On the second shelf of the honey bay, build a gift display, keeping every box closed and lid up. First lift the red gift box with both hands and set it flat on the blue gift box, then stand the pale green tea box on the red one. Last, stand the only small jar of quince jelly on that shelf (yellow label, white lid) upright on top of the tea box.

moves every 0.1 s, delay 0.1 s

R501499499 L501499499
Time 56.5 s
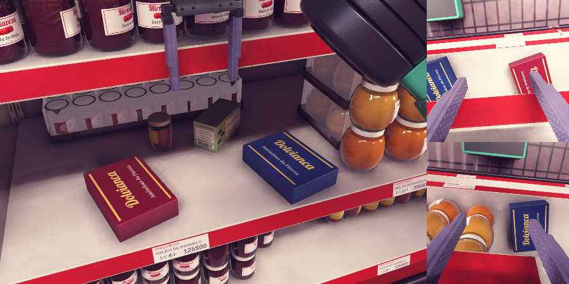C534 R590571413500600500405500468080e662523425 L495564381500600500405500468080e528517315

R500499498500499500500 L498502497501502502500
R499498495501497500500 L493508493503504504500
R497497491502495499500 L485515487505508506500
R495496487503492498500 L476522483508513509500
R492496485503489498500 L468530483511519514500e512515468
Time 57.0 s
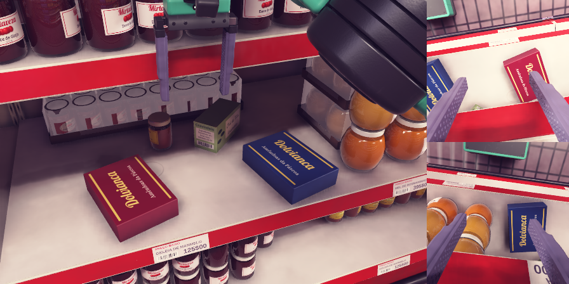C534 R588570411501600502407502463080e661522424 L490569377494600506403495476080e528520310

R491495484503487498500 L462535486513524518500e517514468
R491495484504486499500 L462535493513527520500
R491495486504485499500 L464530500513529523500
R491496487503485498500 L467524506512529525500
R491496488503486498500 L469518509510528527500
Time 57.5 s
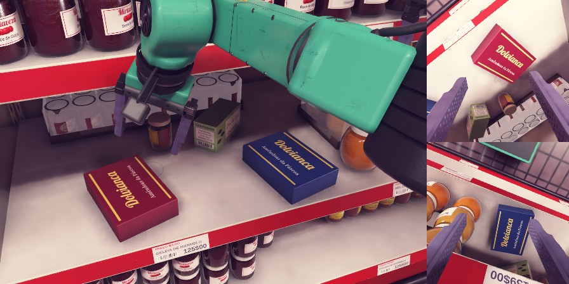C534 R582568402504599510421509439080e650520420 L468588374470586540411459521080e536531294

R491495489503486499500 L471512511508526529500
R492496490503486499500 L473506512507524531500
R492496490503486499500 L475502512505523532500
R492495491503486499500 L477498512504522533500
R492495491503485499500e490495491 L479495511503521534500
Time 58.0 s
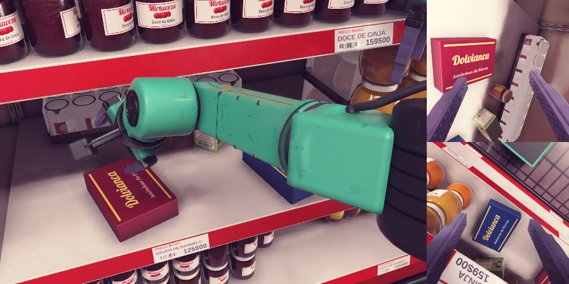C534 R578566397503599515438514423080e644519417 L455592380455562564454422544080e535536292

R491496492503485499500e493490487 L481493511502520534500
R491496492503484499500e493490487 L483491511500520534500e487502511
R491495492503484499500 L485490511500519535500e485501514
R491494492503484499500 L488490511499519535500e484505514
R490495493503483499500 L491489511498519534500e483509515
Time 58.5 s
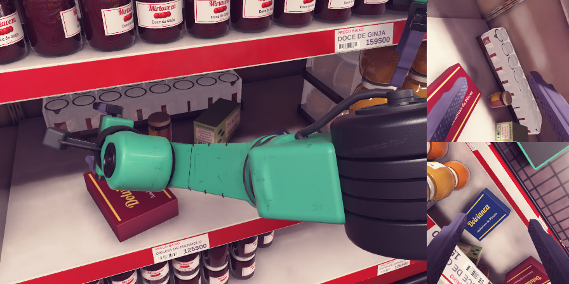C534 R572564393500598521463520409080e640516412 L446589387453532582525415547080e530538296

R490495494503484499500e493494489 L494491511496519530500
R492495494502486499500e495492488 L495493509496516525500
R495495495502489499500 L497494506496512519500
R497497497502492499500 L498496503497508514500
R499498499501495500500 L500497501498505508500
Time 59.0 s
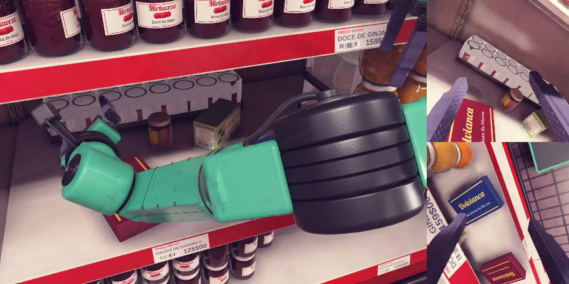C534 R568562390497597525488525404080e637514408 L442585392467519592572441538080e522542303

R500499499
L501498500
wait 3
L501498499
R503499499 L502497498
hold
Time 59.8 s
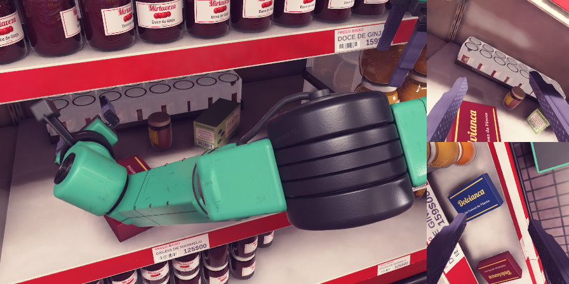C534 R567562390496597526490525404080e636514407 L442585392469519593575445536080e521542305

hold
hold
hold
R501501500 L501500500
R501505499e499505498 L501504500e499507501
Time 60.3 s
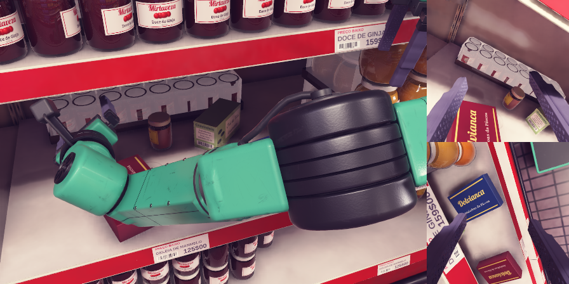C534 R567561390496597526490525404080e636514407 L442585392469519593575445536080e521542304

R502510499e499512498 L501510500e500513500
R501516499e499518498 L501516499e500518500
R501521500e498521499 L501520499e500521500
R501526500e498523500 L502524499e499524501
R502526500e498524501 L502526500e498524501
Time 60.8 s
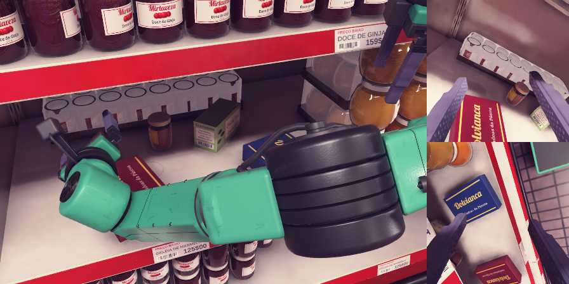C534 R567570390496597526490525404080e636520407 L442593392469519593575445536080e521549305

R502523499e498522500 L501523500e499523501
R501520499e498521499 L501520500e499522501
R501519499e498520498 L501518499e500520500
R501519499e499521499 L501518499e500520501
R502520500e499521499 L501519499e500521501
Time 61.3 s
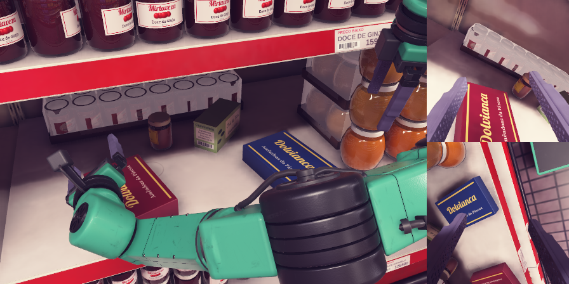C534 R567582390496597526490525404080e636532408 L442605392469519593575445536080e521561305

R502521500e499522499 L501521500e500523500
R501521500e498522499 L501521500e500523500
R501521499e498522499 L501520499e500522500
R501520499e498522499 L501519499e500521500
R501521499e498522499 L502520500e500522501
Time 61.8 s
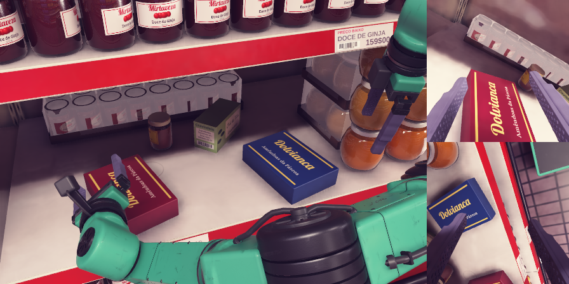C534 R567595390496597526490525404080e636546408 L442618392469519593575445536080e521575305

R501521500e498522499 L502520500e500522501
R502521500e499522499 L501520499e500522501
R502521499e499522499 L501520499e499523501
R501520499e498522499 L501519500e500522500
R501516499e498520498 L501515500e500520500
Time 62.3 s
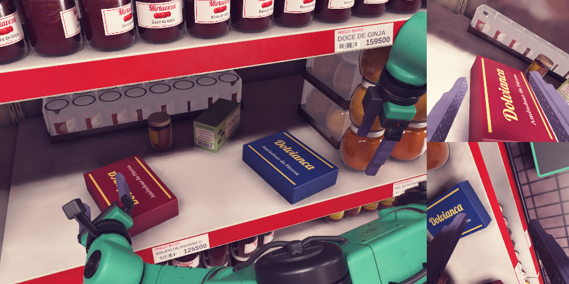C534 R567605390496597526490525404080e636555408 L442629392469519593575445536080e521584305

R501510500e499515497 L501509499e501515500
L501504499
hold
hold
hold
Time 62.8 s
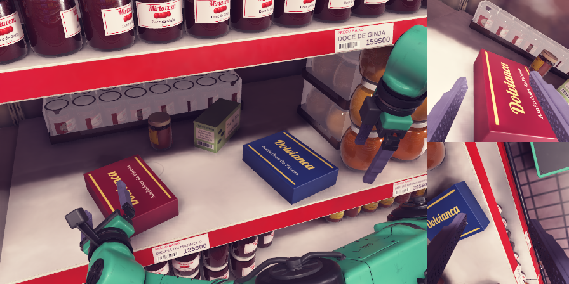C534 R567609390496597526490525404080e636561407 L442632392469519593575445536080e521590304

hold
R498503499499496500500 L498501506500501499500
R495507498497490500500 L495504514499501497500
R490513498494483501500 L491507523498502494500
R485516497493477502500 L488508528498502493500
R482519497493472504500 L488509530499502493500
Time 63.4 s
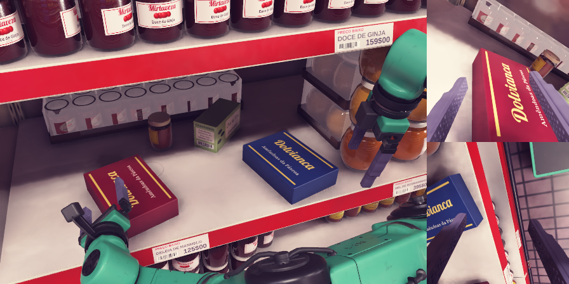C534 R564613390492598519508519402080e635566411 L439635399473522594573441535080e516595312

R480520497493469505500 L491509527499501493500
R478519498495468508500 L499507520499501495500
R477517499497468510500e501522515 L507504512
R477515500499468512500e503521514 L516500507501502499500
R477513502501469514500e504521513 L523498505501504498500
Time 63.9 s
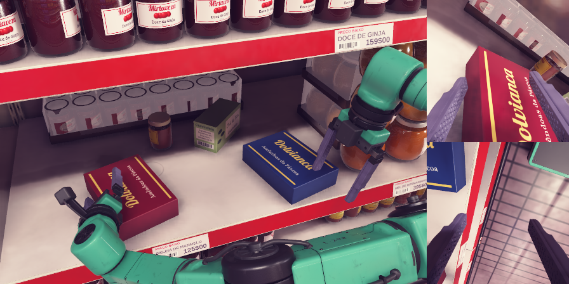C534 R553622389477597502554514417080e635576418 L437639410477526594568436535080e513601319

R476512505504470516500e505522512 L527498506501506497500
R475510508506471518500e506521511 L528498505500507497500
R475508510509473519500 L528498505500507497500
R475505512512474520500 L528498505501506497500
R475503515515476520500 L529498505501506497500
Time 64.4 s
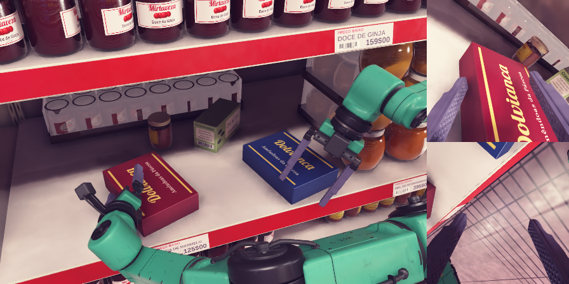C534 R538629392450586489583543463080e638589425 L451639413489526596568432527080e515596315

R474502518517479521500 L529498506500507497500
R473500522519481521500 L528498506500507497500
R473498526522484521500 L528498506500507497500
R472498530524488520500 L528498505500507497500
R472499533525492518500 L528498505500507496500
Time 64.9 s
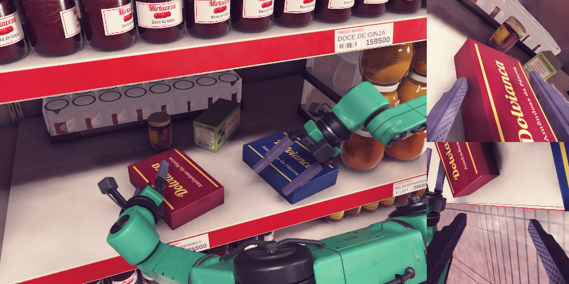C534 R525630402428569492569572508080e640595427 L464638416500526597567428520080e516594313

R473501534523496515500 L528499506500507496500
R476502534521500512500 L527499506500506497500
R480504532518504510500 L521498504500505498500
R483505528515506508500 L515498502
R488504521510506505500 L508499501500502499500
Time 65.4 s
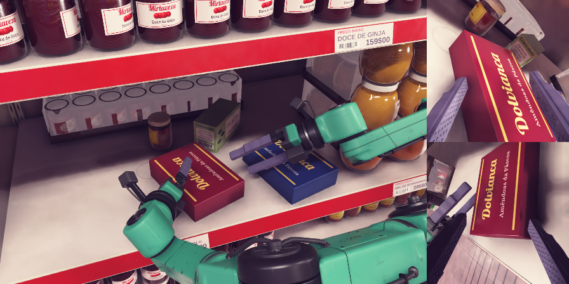C534 R512632419414550511550576542080e636603426 L477638419511526596565425513080e517592312

R493501513506504503500
R498499506503503502500
hold
hold
R501499500
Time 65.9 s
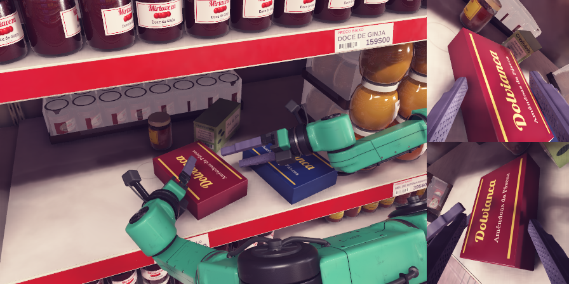C534 R508633426413544522549573547080e634607424 L479638419513526596564424512080e517592312

hold
hold
R497501503501501501500 L500498500500501499500
R492504508 L499497501499502497500
R488506511502502500500 L497497501499502496500
R487507512503503500500 L497496501499502495500
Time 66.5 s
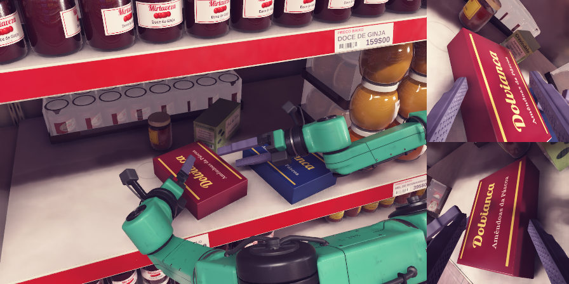C534 R505635428413543523549573547080e632609423 L478638420516527595562422511080e516593313

R489506510503503501500 L498496500499502496500
R491504507502502501500 L498497500499501497500
R492501502 L502497502
R492499497 L507498504
R493498495 L509498504
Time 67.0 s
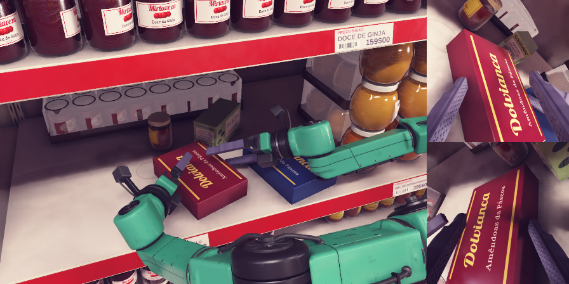C534 R499637432414542528551572548080e626611418 L477637420519527594558419512080e515594315

R493498493 L511498504
R494498492 L510499504501502499500
R495498491
R495498491499498502500
hold
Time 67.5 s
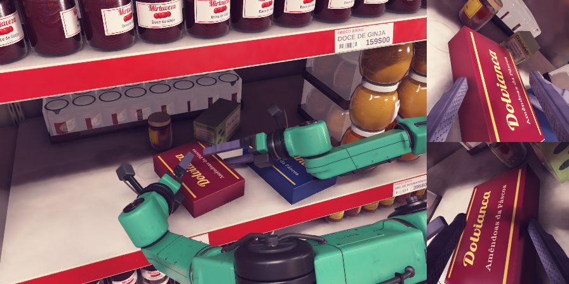C534 R498638432415543530553570548080e623610416 L478637420517529594559421514080e516593314

hold
R497490489 L510491503
R498481487499498503500 L511482500
R500474486 L513475498
R501472485500499504500 L514473497502504497500
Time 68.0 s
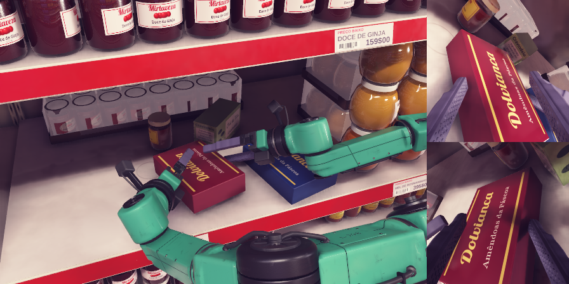C534 R499634431416544532554569548080e624608416 L478633420517529594559421514080e517591313

R504472485501499504500 L517473497
R506474485502500504500 L519474497502504497500
R506477485502501504500 L519477497502505498500
R504483486502500504500 L518482498
R500489490501499504500 L514490501503504497500
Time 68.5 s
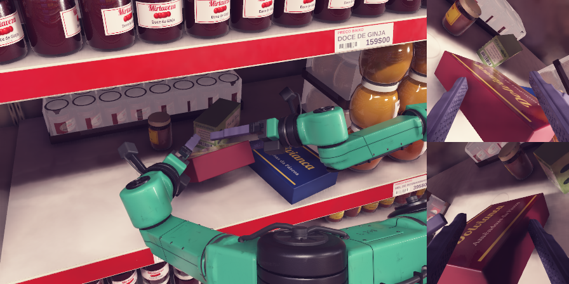C534 R504622427417541538555567549080e626602419 L483621416519530594560421513080e521583308

R497494492500498503500 L511495503
hold
hold
hold
L511497503504505501500
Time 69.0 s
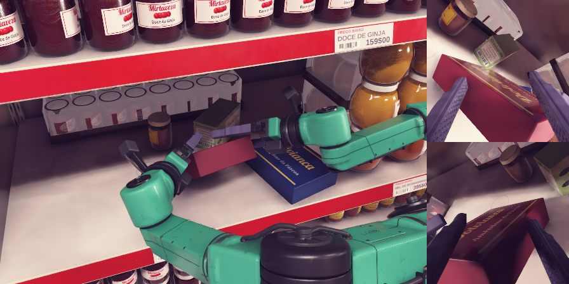C534 R504621427417540539556567549080e626602419 L483620416520529594560421512080e521583308

L512498502506506505500
L514499501508507509500
R495496492 L515500500510508511500
L515500500511509512500
L515501501512509513500
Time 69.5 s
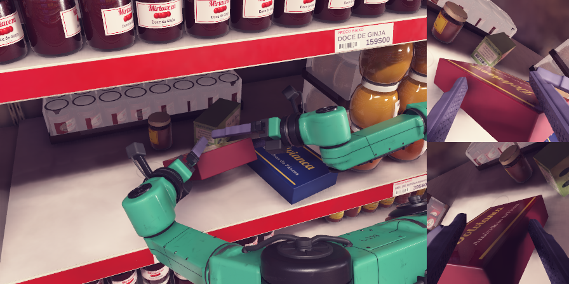C534 R504621427417540539556567549080e626602419 L485621414522523595575434499080e522586306

L515501501512508514500
L515501501511508514500
L514501501511508513500
L514501501511508512500
L513502501511508512500
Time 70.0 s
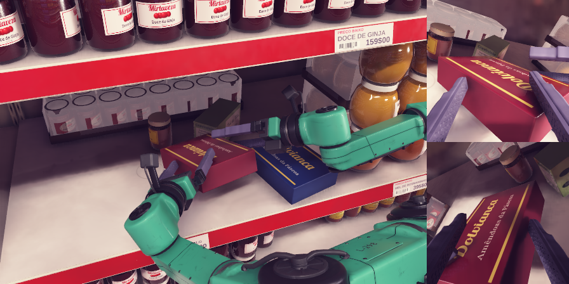C534 R504621427417540539556567549080e626602419 L487623413524514596589456485080e522590304

L513502502510507512500
L513501502509507510500
L513500503508506508500
hold
L511498504503505501500
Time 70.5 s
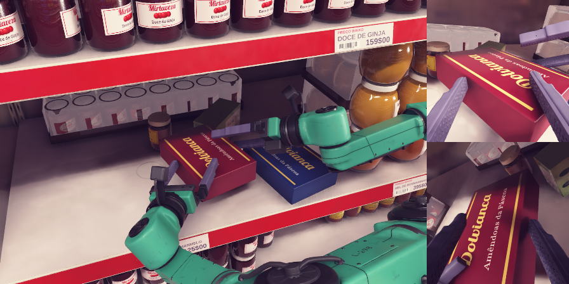C534 R504621427417540539556567549080e626602419 L488625411526507596595477477080e521593304

hold
hold
R506497493501500504500 L521497505502506499500
R517497494503502505500 L533497506502507499500
R527496495505503505500e516504513 L542496507501508499500
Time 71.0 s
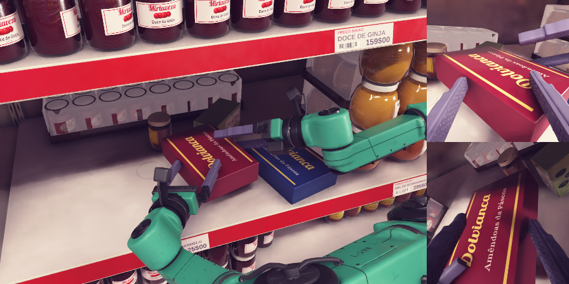C534 R508622427419538544557566549080e628603421 L492625412527506596594478475080e522592303

R531496497505504505500e518503513 L547496508501509500500
R533497500506505505500e519504512 L549496510502510499500
R533498503506505505500e518505512 L549497512502510499500
R532498506506505504500 L549497515502510499500
R532498508506506504500 L549496517502511499500
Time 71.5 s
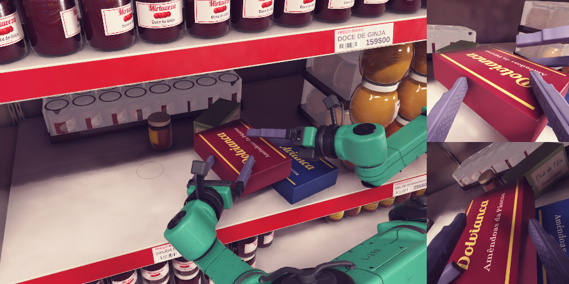C534 R526622430424530558562561549080e637603426 L509625415534507594592478468080e524591301

R533498508506506503500 L550496517502511499500
R533498508506506503500 L550496517502511499500
R532498508506506503500 L550496516502510499500
R531499508506505502500 L549497516502510499500
R527502507506505502500 L544499514502510499500
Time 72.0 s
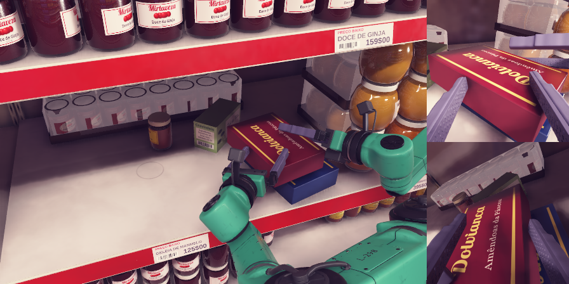C534 R545622438435521573570555546080e647604430 L529625423543507590589478460080e522593302

R520504505506504502500 L538502512502510499500
R509507501503501502500e502502501 L527506509
R500508497 L517507505
R495505494499497503500 L513503503
hold
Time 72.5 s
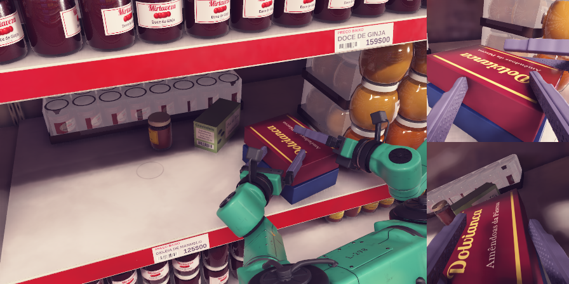C534 R554626442442517580575550544080e651605432 L538629427548506588586478455080e519596306

hold
R499498496 L505498498
R503497499 L499496494
R505489502 L492490490
R506479503499498502500 L484484488500502500500
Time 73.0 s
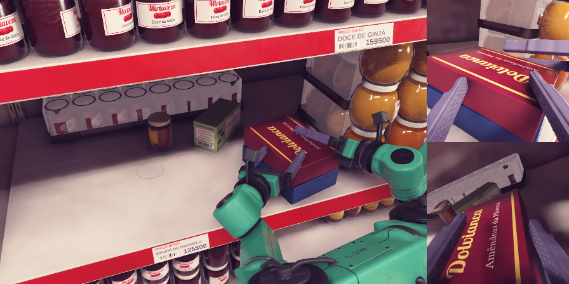C534 R555626442440516578573552545080e652606432 L537628425550505586585478452080e519596306

R502469500498497501500 L474480495499501502500
R495465496496495500500 L465480506499500505500
R479474488493491499500 L458486520498499507500
R464486480490487499500 L455492530498499509500
R456495476488484498500e483492496 L455496535497499509500
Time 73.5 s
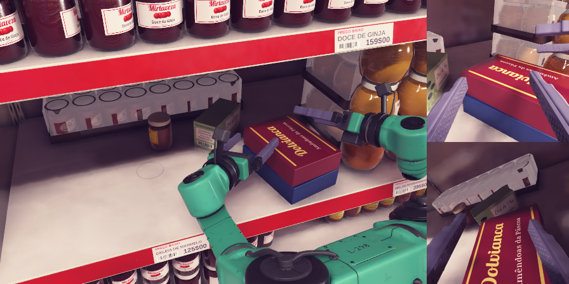C534 R549612439432522570568556548080e655600433 L520620428550512586586484452080e518595309

R454499474488482497500 L457499536497499509500
R455502475489482496500 L464502537498499509500
R457506477489483496500 L470506539498499508500
R459509479490483495500 L477510539498499507500
R461510480490484493500 L483512538498500506500
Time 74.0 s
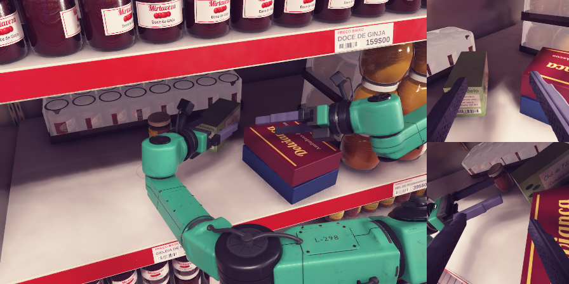C534 R525614427418540541557562554080e645597429 L500622448548523585588494452080e510609332

R465510483492485493500 L488512535498501506500
R470509485493486494500 L490510530498501505500
R479506489495490496500 L494507521499500504500
R489503493497494498500 L498503512
R496501496 L500500505
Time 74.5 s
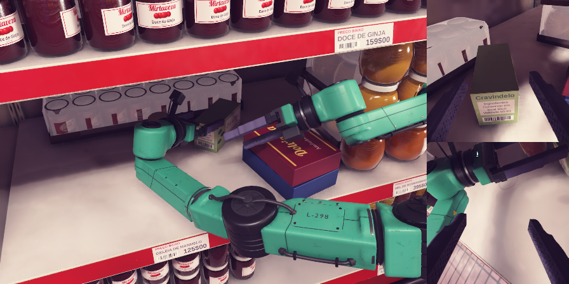C534 R509618420416552516551563558080e633594423 L493628463547528583587499451080e514615358

hold
hold
hold
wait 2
L505505506500500501500
L508511513500499501500
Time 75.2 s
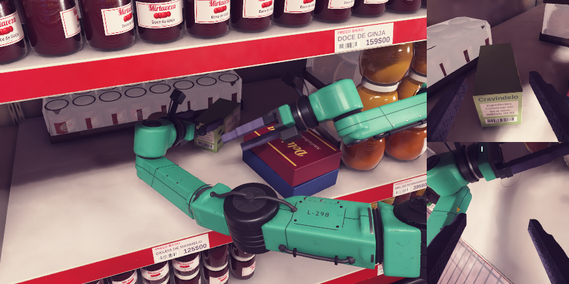C534 R508619420416553515550563559080e632594423 L493628464547529584587500451080e515615360

L510515516
R501499500 L510515516
L510515516
L509514515
L508511512
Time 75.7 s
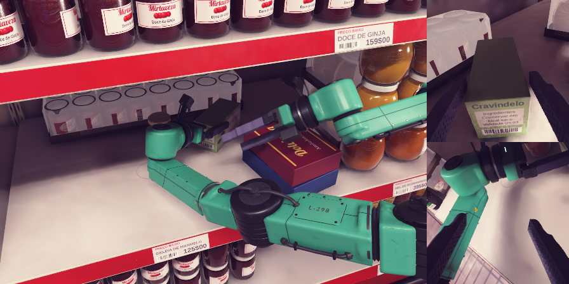C534 R508619420416553515550563559080e632594423 L497636472546529584588500452080e519618367

L507508509
L505504505
hold
hold
hold
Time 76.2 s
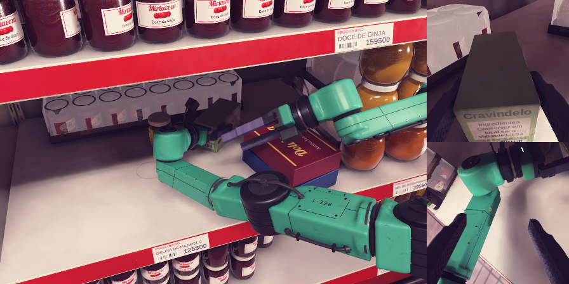C534 R508619420416553515550563559080e632594423 L500640476546529584588500452080e523619373

hold
hold
L502498498
hold
hold
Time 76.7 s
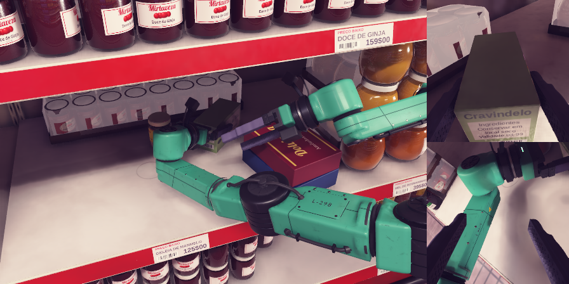C534 R508619420416553515550563559080e632594423 L499640476546529584588500452080e522619373

hold
L503499499500500501496
hold
L502499498
L501499498
L501499498500500500496
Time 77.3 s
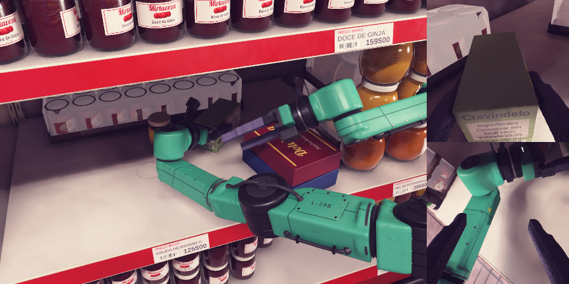C534 R508619420416553515550563559080e632594423 L500640476545529584588501452076e522619372

hold
L502498499500500500496
hold
L502498499500500500496
hold
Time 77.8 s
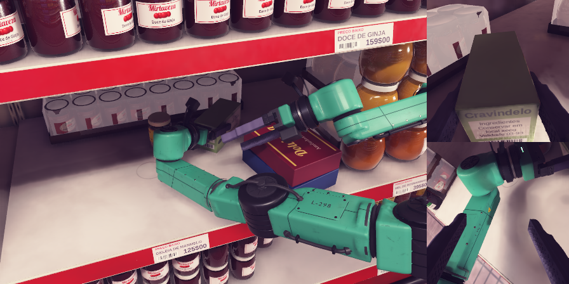C534 R508619420416553515550563559080e632594423 L500640476546529584588500452069e522619372

hold
hold
L499500489
L496501477
L493501466
L492501460500500500500e483498455
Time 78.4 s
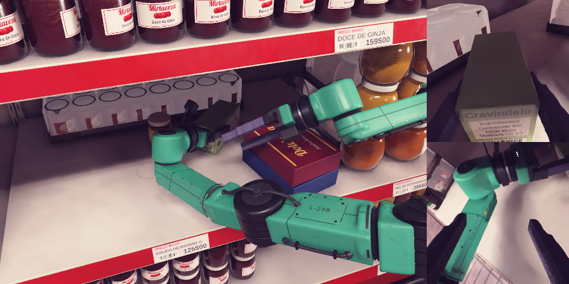C534 R508619420416552515550564559080e632594423 L499640472545529584588500453069e518620366

L491501457
L492501456
L492501456500502500500
L493501456500503500500
L494501456500504500500
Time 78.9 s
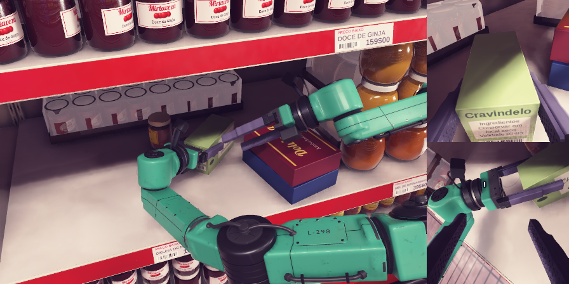C534 R508619420416552515550564559080e632594423 L494640451545529584588500453069e512617343

L496501456500506500500
L497501456500508500500
L499501457500509500500
L501501458500510500500
L502501460500510500500
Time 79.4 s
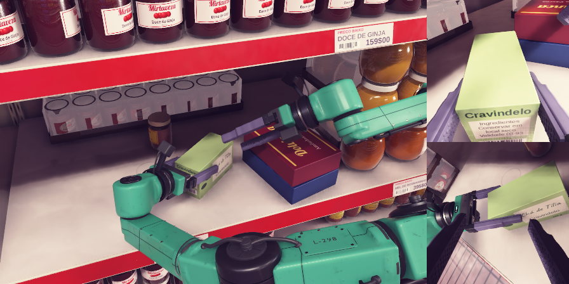C534 R508619420416552515550564559080e632594423 L491640428553529579583500444069e511611330

L504501463500510500500
R501500499 L505501466500509500500
R500507498 L505501471500508500500
R498515497 L504501478500507500500
R496520495 L503501488
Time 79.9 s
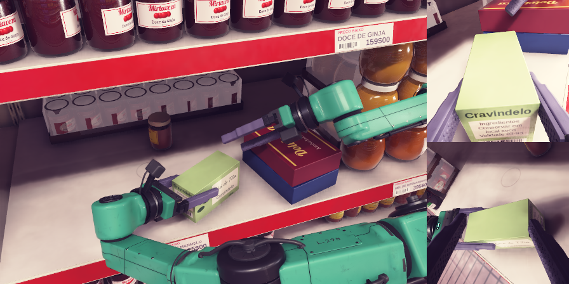C534 R508620420416552515550563559080e632595423 L492640410565530570573501432069e511608326

R494520493 L502501495
R494515492
R494507492
R494503493
R494500494
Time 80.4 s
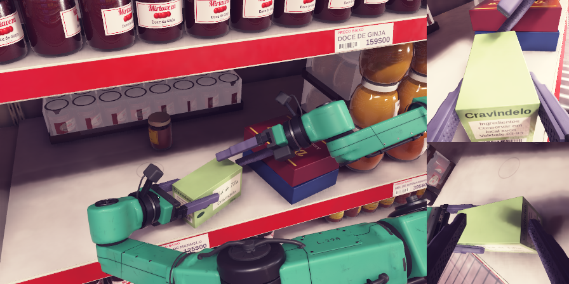C534 R505628416416553515550563559080e628600421 L492640408567530568571501429069e511608326

hold
hold
hold
R499490496499499504500 L504491502
R500479496500499507500 L504481502
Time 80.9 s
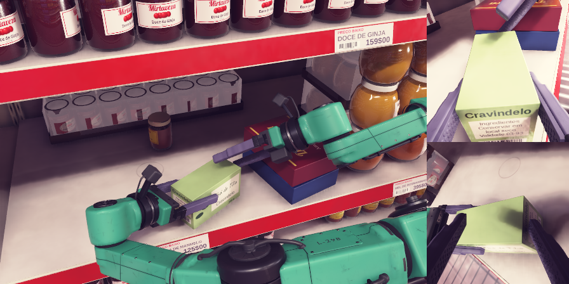C534 R504629416417553516551562559080e627600420 L492640407567530568571500430069e511608326

R502467496501500510500 L505470502500502500500
R503461496501500512500 L506464502
R503459496501500513500 L505462503
R503459497502500513500 L505462503501502500500
R506461499503501511500 L509462506501503499500
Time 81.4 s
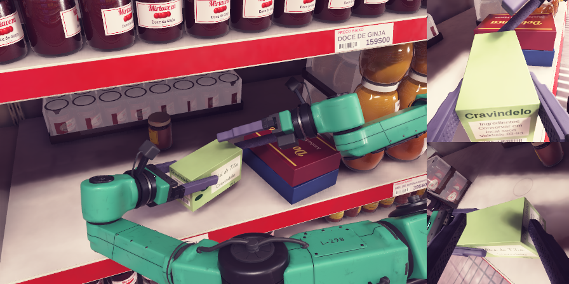C534 R505614416410540519543568560080e631599422 L492625407568531567570500429069e511605325

R512464502503504508500 L516465510501503499500
R523475508505508506500 L528475516501504499500
R532487512507511504500 L537486521501506499500
R537495515507513503500 L542494524500507499500
R537499517508514502500 L544498525501507500500
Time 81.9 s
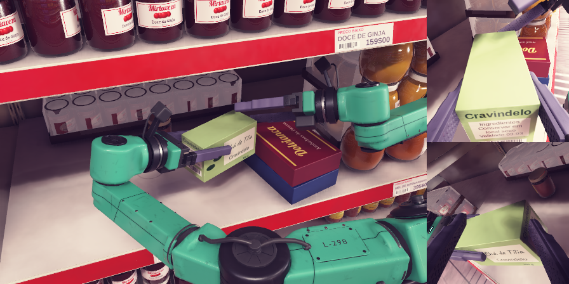C534 R515599420410527534543566561080e637598426 L501611413572530563566500425069e511604326

R537501517508514501500 L544499525501506500500
R537500517508514501500 L544499525501507499500
R537500518508514500500 L545499525500507499500
R537501518508514499500e512495504 L545499525500507499500e498509520
R537501518508515499500 L545498525501507500500
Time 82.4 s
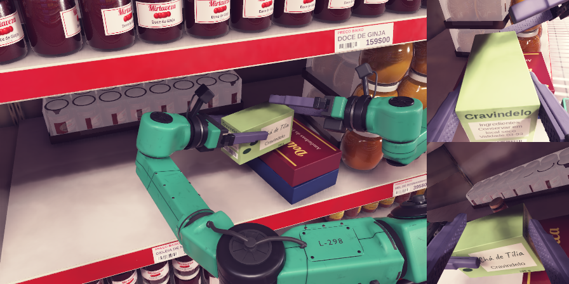C534 R536600431424519562560557556080e645598430 L522611426578530555557500418069e510608331

R536501518508515499500 L544498524501507500500
R531503516506512498500 L539501521500506499500
R524506513504509499500 L532504517500505499500
R513509506503505500500 L521508510
R504510501 L511509504
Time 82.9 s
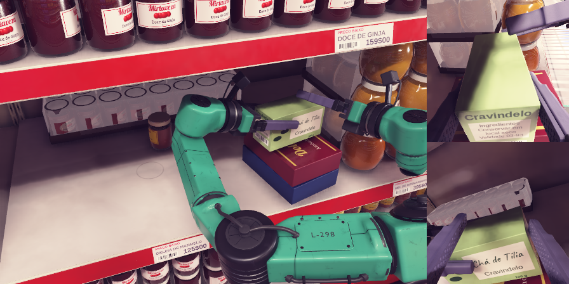C534 R554602441443513581575547546080e650596431 L540612437583530546549500413069e511612342

R499507497 L506506500
L505502500
R499501498499499500500 L505501500500501500506
hold
R499501498
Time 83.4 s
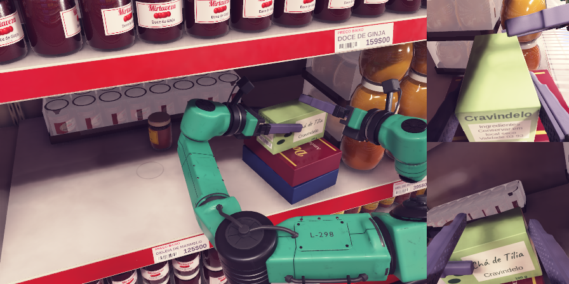C534 R555605441445511583577546545080e650598431 L542615438584530546548500412069e511613342

hold
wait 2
R505500498499498501500 L505500500500501500511
R510499495499496501500
R514496486499493501500
R513493476500489500500 L501500500
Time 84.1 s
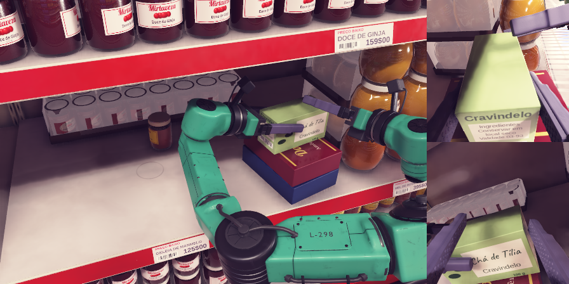C534 R558605439440512579574547549080e655598432 L543615438584530545547500412080e511613342

R508493470502484500500 L495496496
R503496469503480499500 L488493492
R500499471504477499500 L480490488
R498500473505476499500 L473487486
R497502473506475499500e537501499 L468488486500497500500
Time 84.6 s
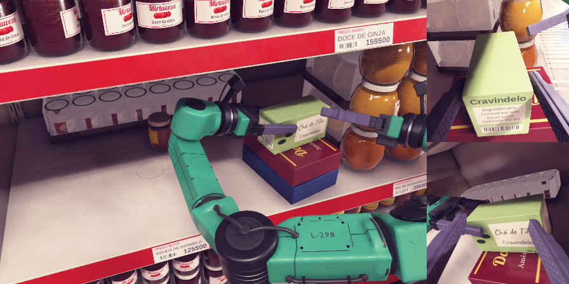C534 R560603425418509557555543572080e666598433 L536612434584529546548500412080e511612341

R497503473506474498500e535502496 L462493489500492500500
R498502473506474498500 L453502498500483501500
R498502473505474498500 L445512508499474501500
R498503473505474498500 L442517514499469501500
R499503475505475499500 L442520517499467501500
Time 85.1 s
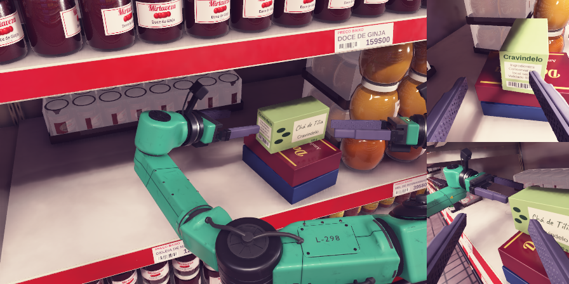C534 R558604411402509516518533593080e682600432 L511613434567530568571500429080e510609335

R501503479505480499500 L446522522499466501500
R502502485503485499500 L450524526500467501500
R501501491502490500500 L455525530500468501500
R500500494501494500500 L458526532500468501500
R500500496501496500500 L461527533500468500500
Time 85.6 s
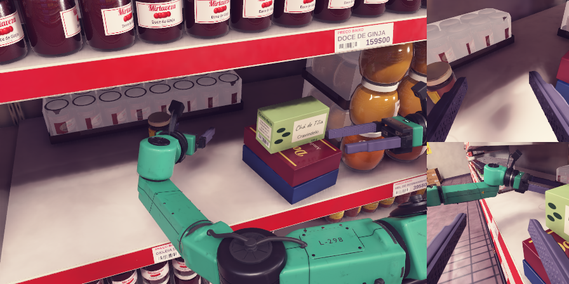C534 R558606402401510489492527596080e687603430 L484626447519531593598500480080e511607328

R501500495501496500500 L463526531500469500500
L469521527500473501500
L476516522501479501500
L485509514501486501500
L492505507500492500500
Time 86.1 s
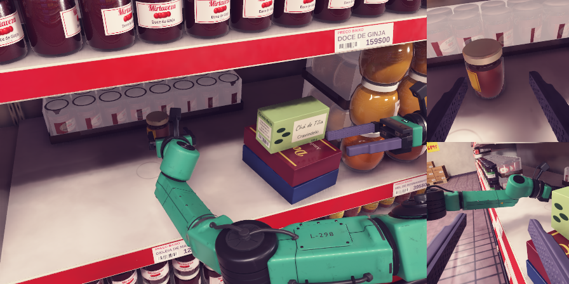C534 R558606401402510484488526596080e687603430 L467638461476531592597500525080e511614338

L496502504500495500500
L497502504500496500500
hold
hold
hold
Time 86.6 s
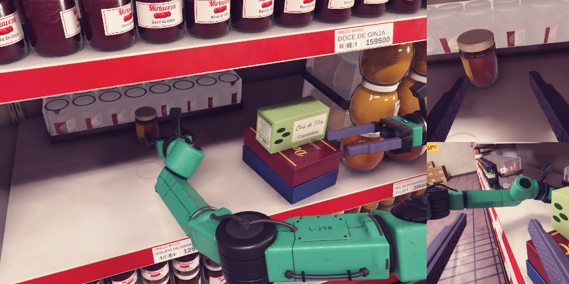C534 R558606401402510484488526596080e687604430 L464639463469531590595500532080e511613342

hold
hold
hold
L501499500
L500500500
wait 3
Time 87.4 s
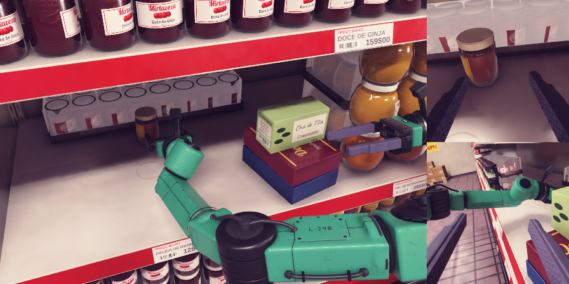C534 R558606401402510484488526596080e687604430 L464640463469532590595500532080e511614343

L493500504501498501500
L485502509502495501500
L480506514502493501500
L478507517502492501500
L482508520502490501500
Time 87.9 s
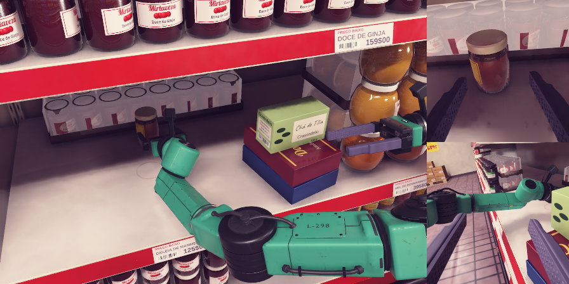C534 R558606401402510485488526596080e687603430 L456642468462529588592500540080e513619352

L487508522502489501500
L490505521501490501500
L490503519500491501500
L490498516501492501500
L494501511500493501500
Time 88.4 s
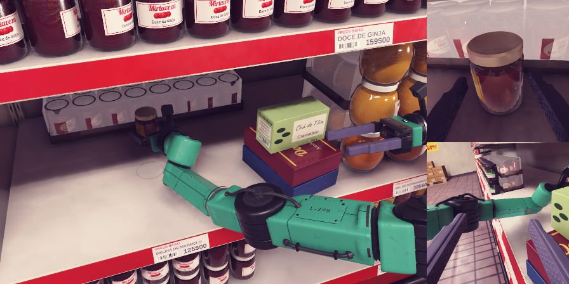C534 R558606401402510485488526596080e687603430 L449645479448527581584500554080e522621371

L498504505
L500501501500498500500
hold
hold
hold
hold
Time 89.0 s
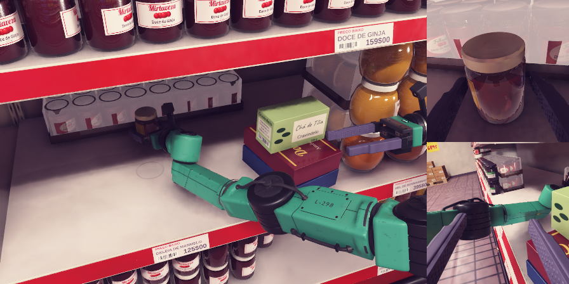C534 R558606401402510484488526596080e687603430 L449646481445527579582500558080e527622377

hold
L502497498
hold
L501498498
hold
hold
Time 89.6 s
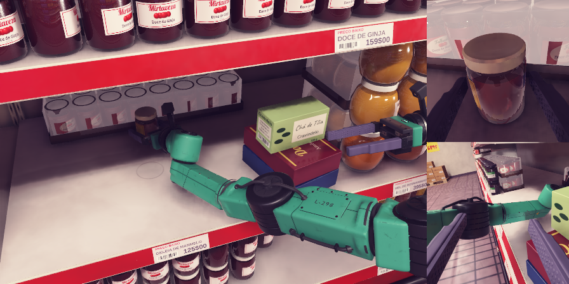C534 R558606401402510484488526596080e687603430 L448646480444527579582500558080e526622376

L502498499500500500467
hold
hold
hold
L503491497501502501500
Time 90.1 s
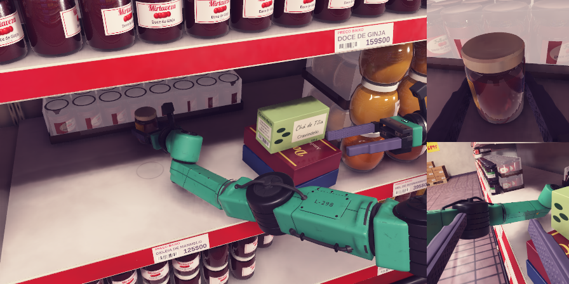C534 R558606401402510484488526596080e687603430 L449646480445527579582500558061e526622376

L507484493500506500500
L512476487500510500500
L519471483500513500500
L528465483500517500500
L536462484500520500500
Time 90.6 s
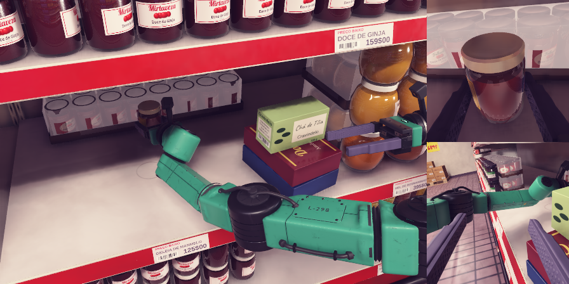C534 R557606401402510484487526596080e687604430 L456636475460528588591501541061e514615359

L541460484501522500500
L542460484501523500500
L542462484501523500500
L542464485501522500500
L542467485501520500500
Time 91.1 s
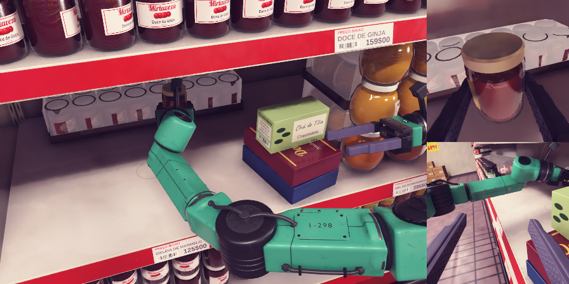C534 R557606401402510484487526596080e687604430 L475619467494528596600500506061e511611346

L542469485501519500500
L542472485501518500500
L541475485500517500500e499491492
L542476485500516500500
L542476485501516500500
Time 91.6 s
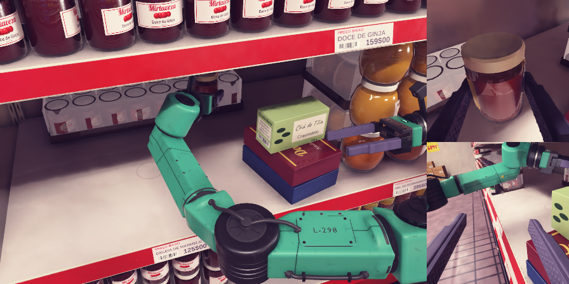C534 R557606401402510484487526596080e687604430 L496607460524528593597500475061e510607340

L540478486501515500500
L535480488501513500500
L528484490501510500500
L519488493501507499500
L510492496500504499500
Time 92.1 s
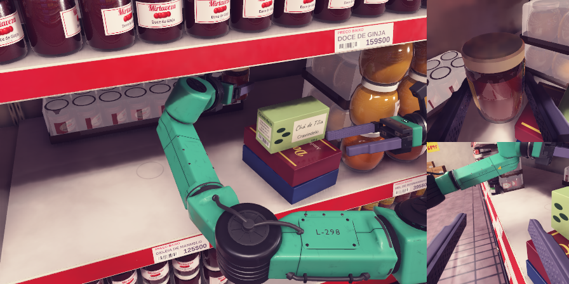C534 R558606401402510484488526596080e687604430 L514598454545527585588500453061e510605338

L504495498500502500500
hold
hold
hold
L510498497501501500500
L519498493500503500500
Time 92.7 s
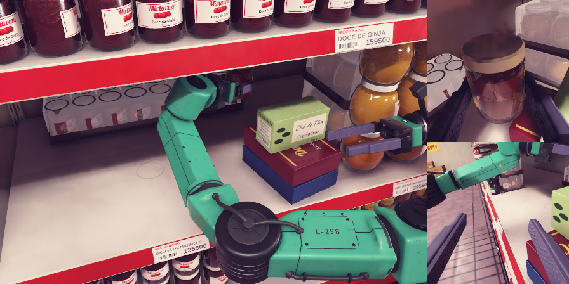C534 R557606401402510484488526596080e687604430 L515597454547527584587500451061e510605339

L527498489500505500500
L531498487500506500500
L534499487500507500500
L535499487500507500500
L535498487501507500500
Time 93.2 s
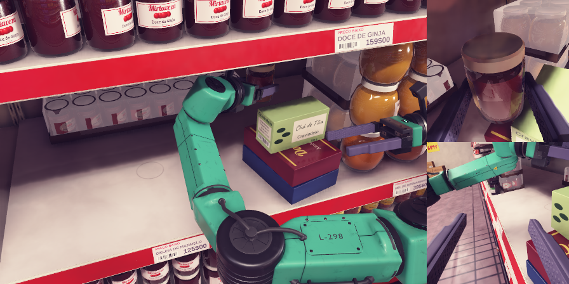C534 R558606401402510484487526596080e687604430 L528597449554527580583500444061e510604333

L534498487501506500500
L532499487500506500500
L528500489500506500500
L518504493
L508507496
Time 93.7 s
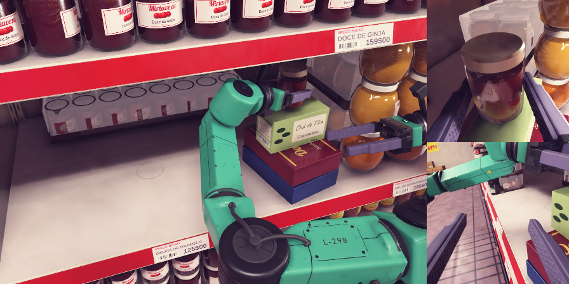C534 R558606401402510484487526596080e687604430 L545598443562527574576500436061e510604329

L502505498
hold
hold
L501500499500500500519
hold
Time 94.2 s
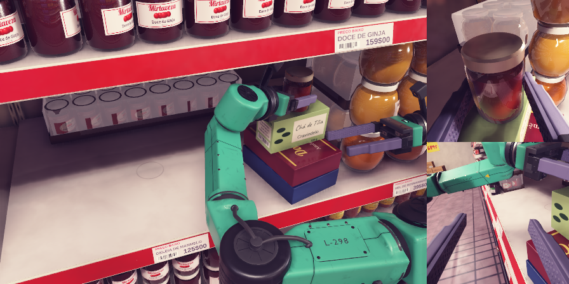C534 R558606401402510484488526596080e687604430 L547600442563527573576501435061e511603328

hold
L501499500
L498499496
L492498489
L486498482
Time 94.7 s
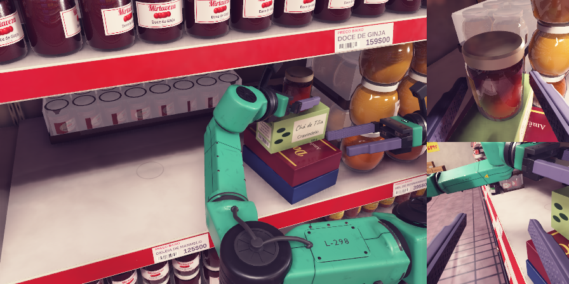C534 R558606401402510484488526596080e687604430 L546600441563527573576501435080e511603327

L482498478
L480499475
L477498473
L476498471
L476499470
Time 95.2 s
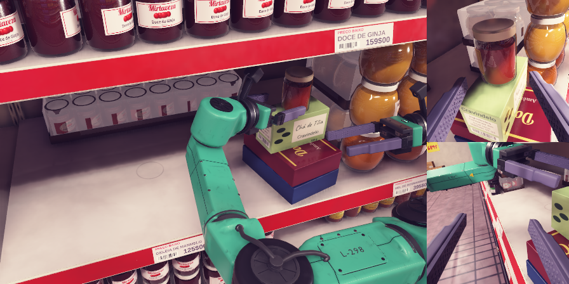C534 R558606401402510484487526596080e687604430 L535599428563527573576501435080e514599316

L479499474
L485499482
L492499490
hold
hold
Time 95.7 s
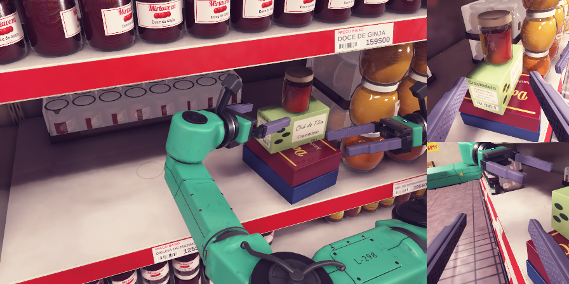C534 R558606401402510484488526596080e687604430 L526599418563527573576501435080e518596309

hold
hold
hold
L501500500
hold
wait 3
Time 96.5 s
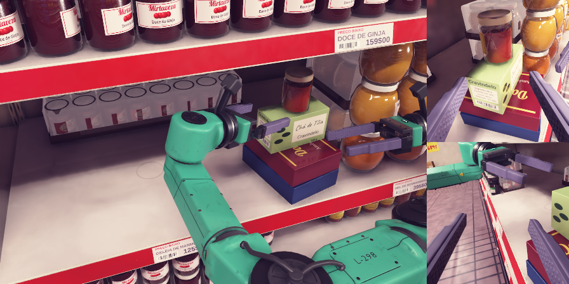C534 R558606401402510484488526596080e687604430 L526599418563527573576500435080e518596309

hold
hold
hold
hold
hold
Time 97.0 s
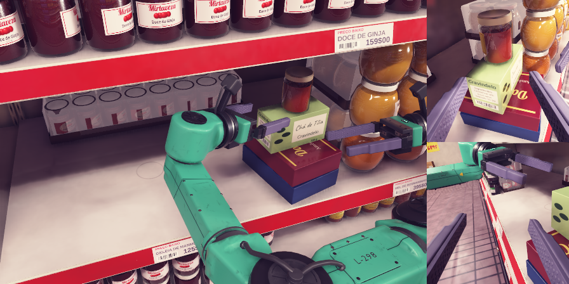C534 R558606401402510484488526596080e687604430 L526599418563527573576500435080e518596309

hold
hold
hold
hold
hold
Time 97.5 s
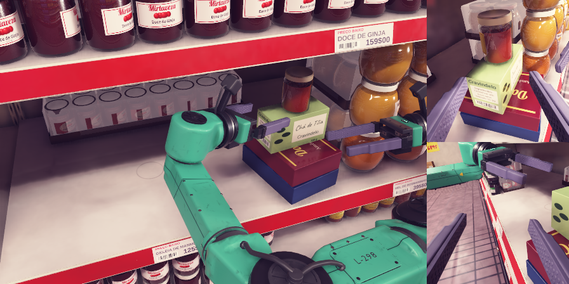C534 R558606401402510484488526596080e687604430 L526599418563527573576500435080e518596309

done
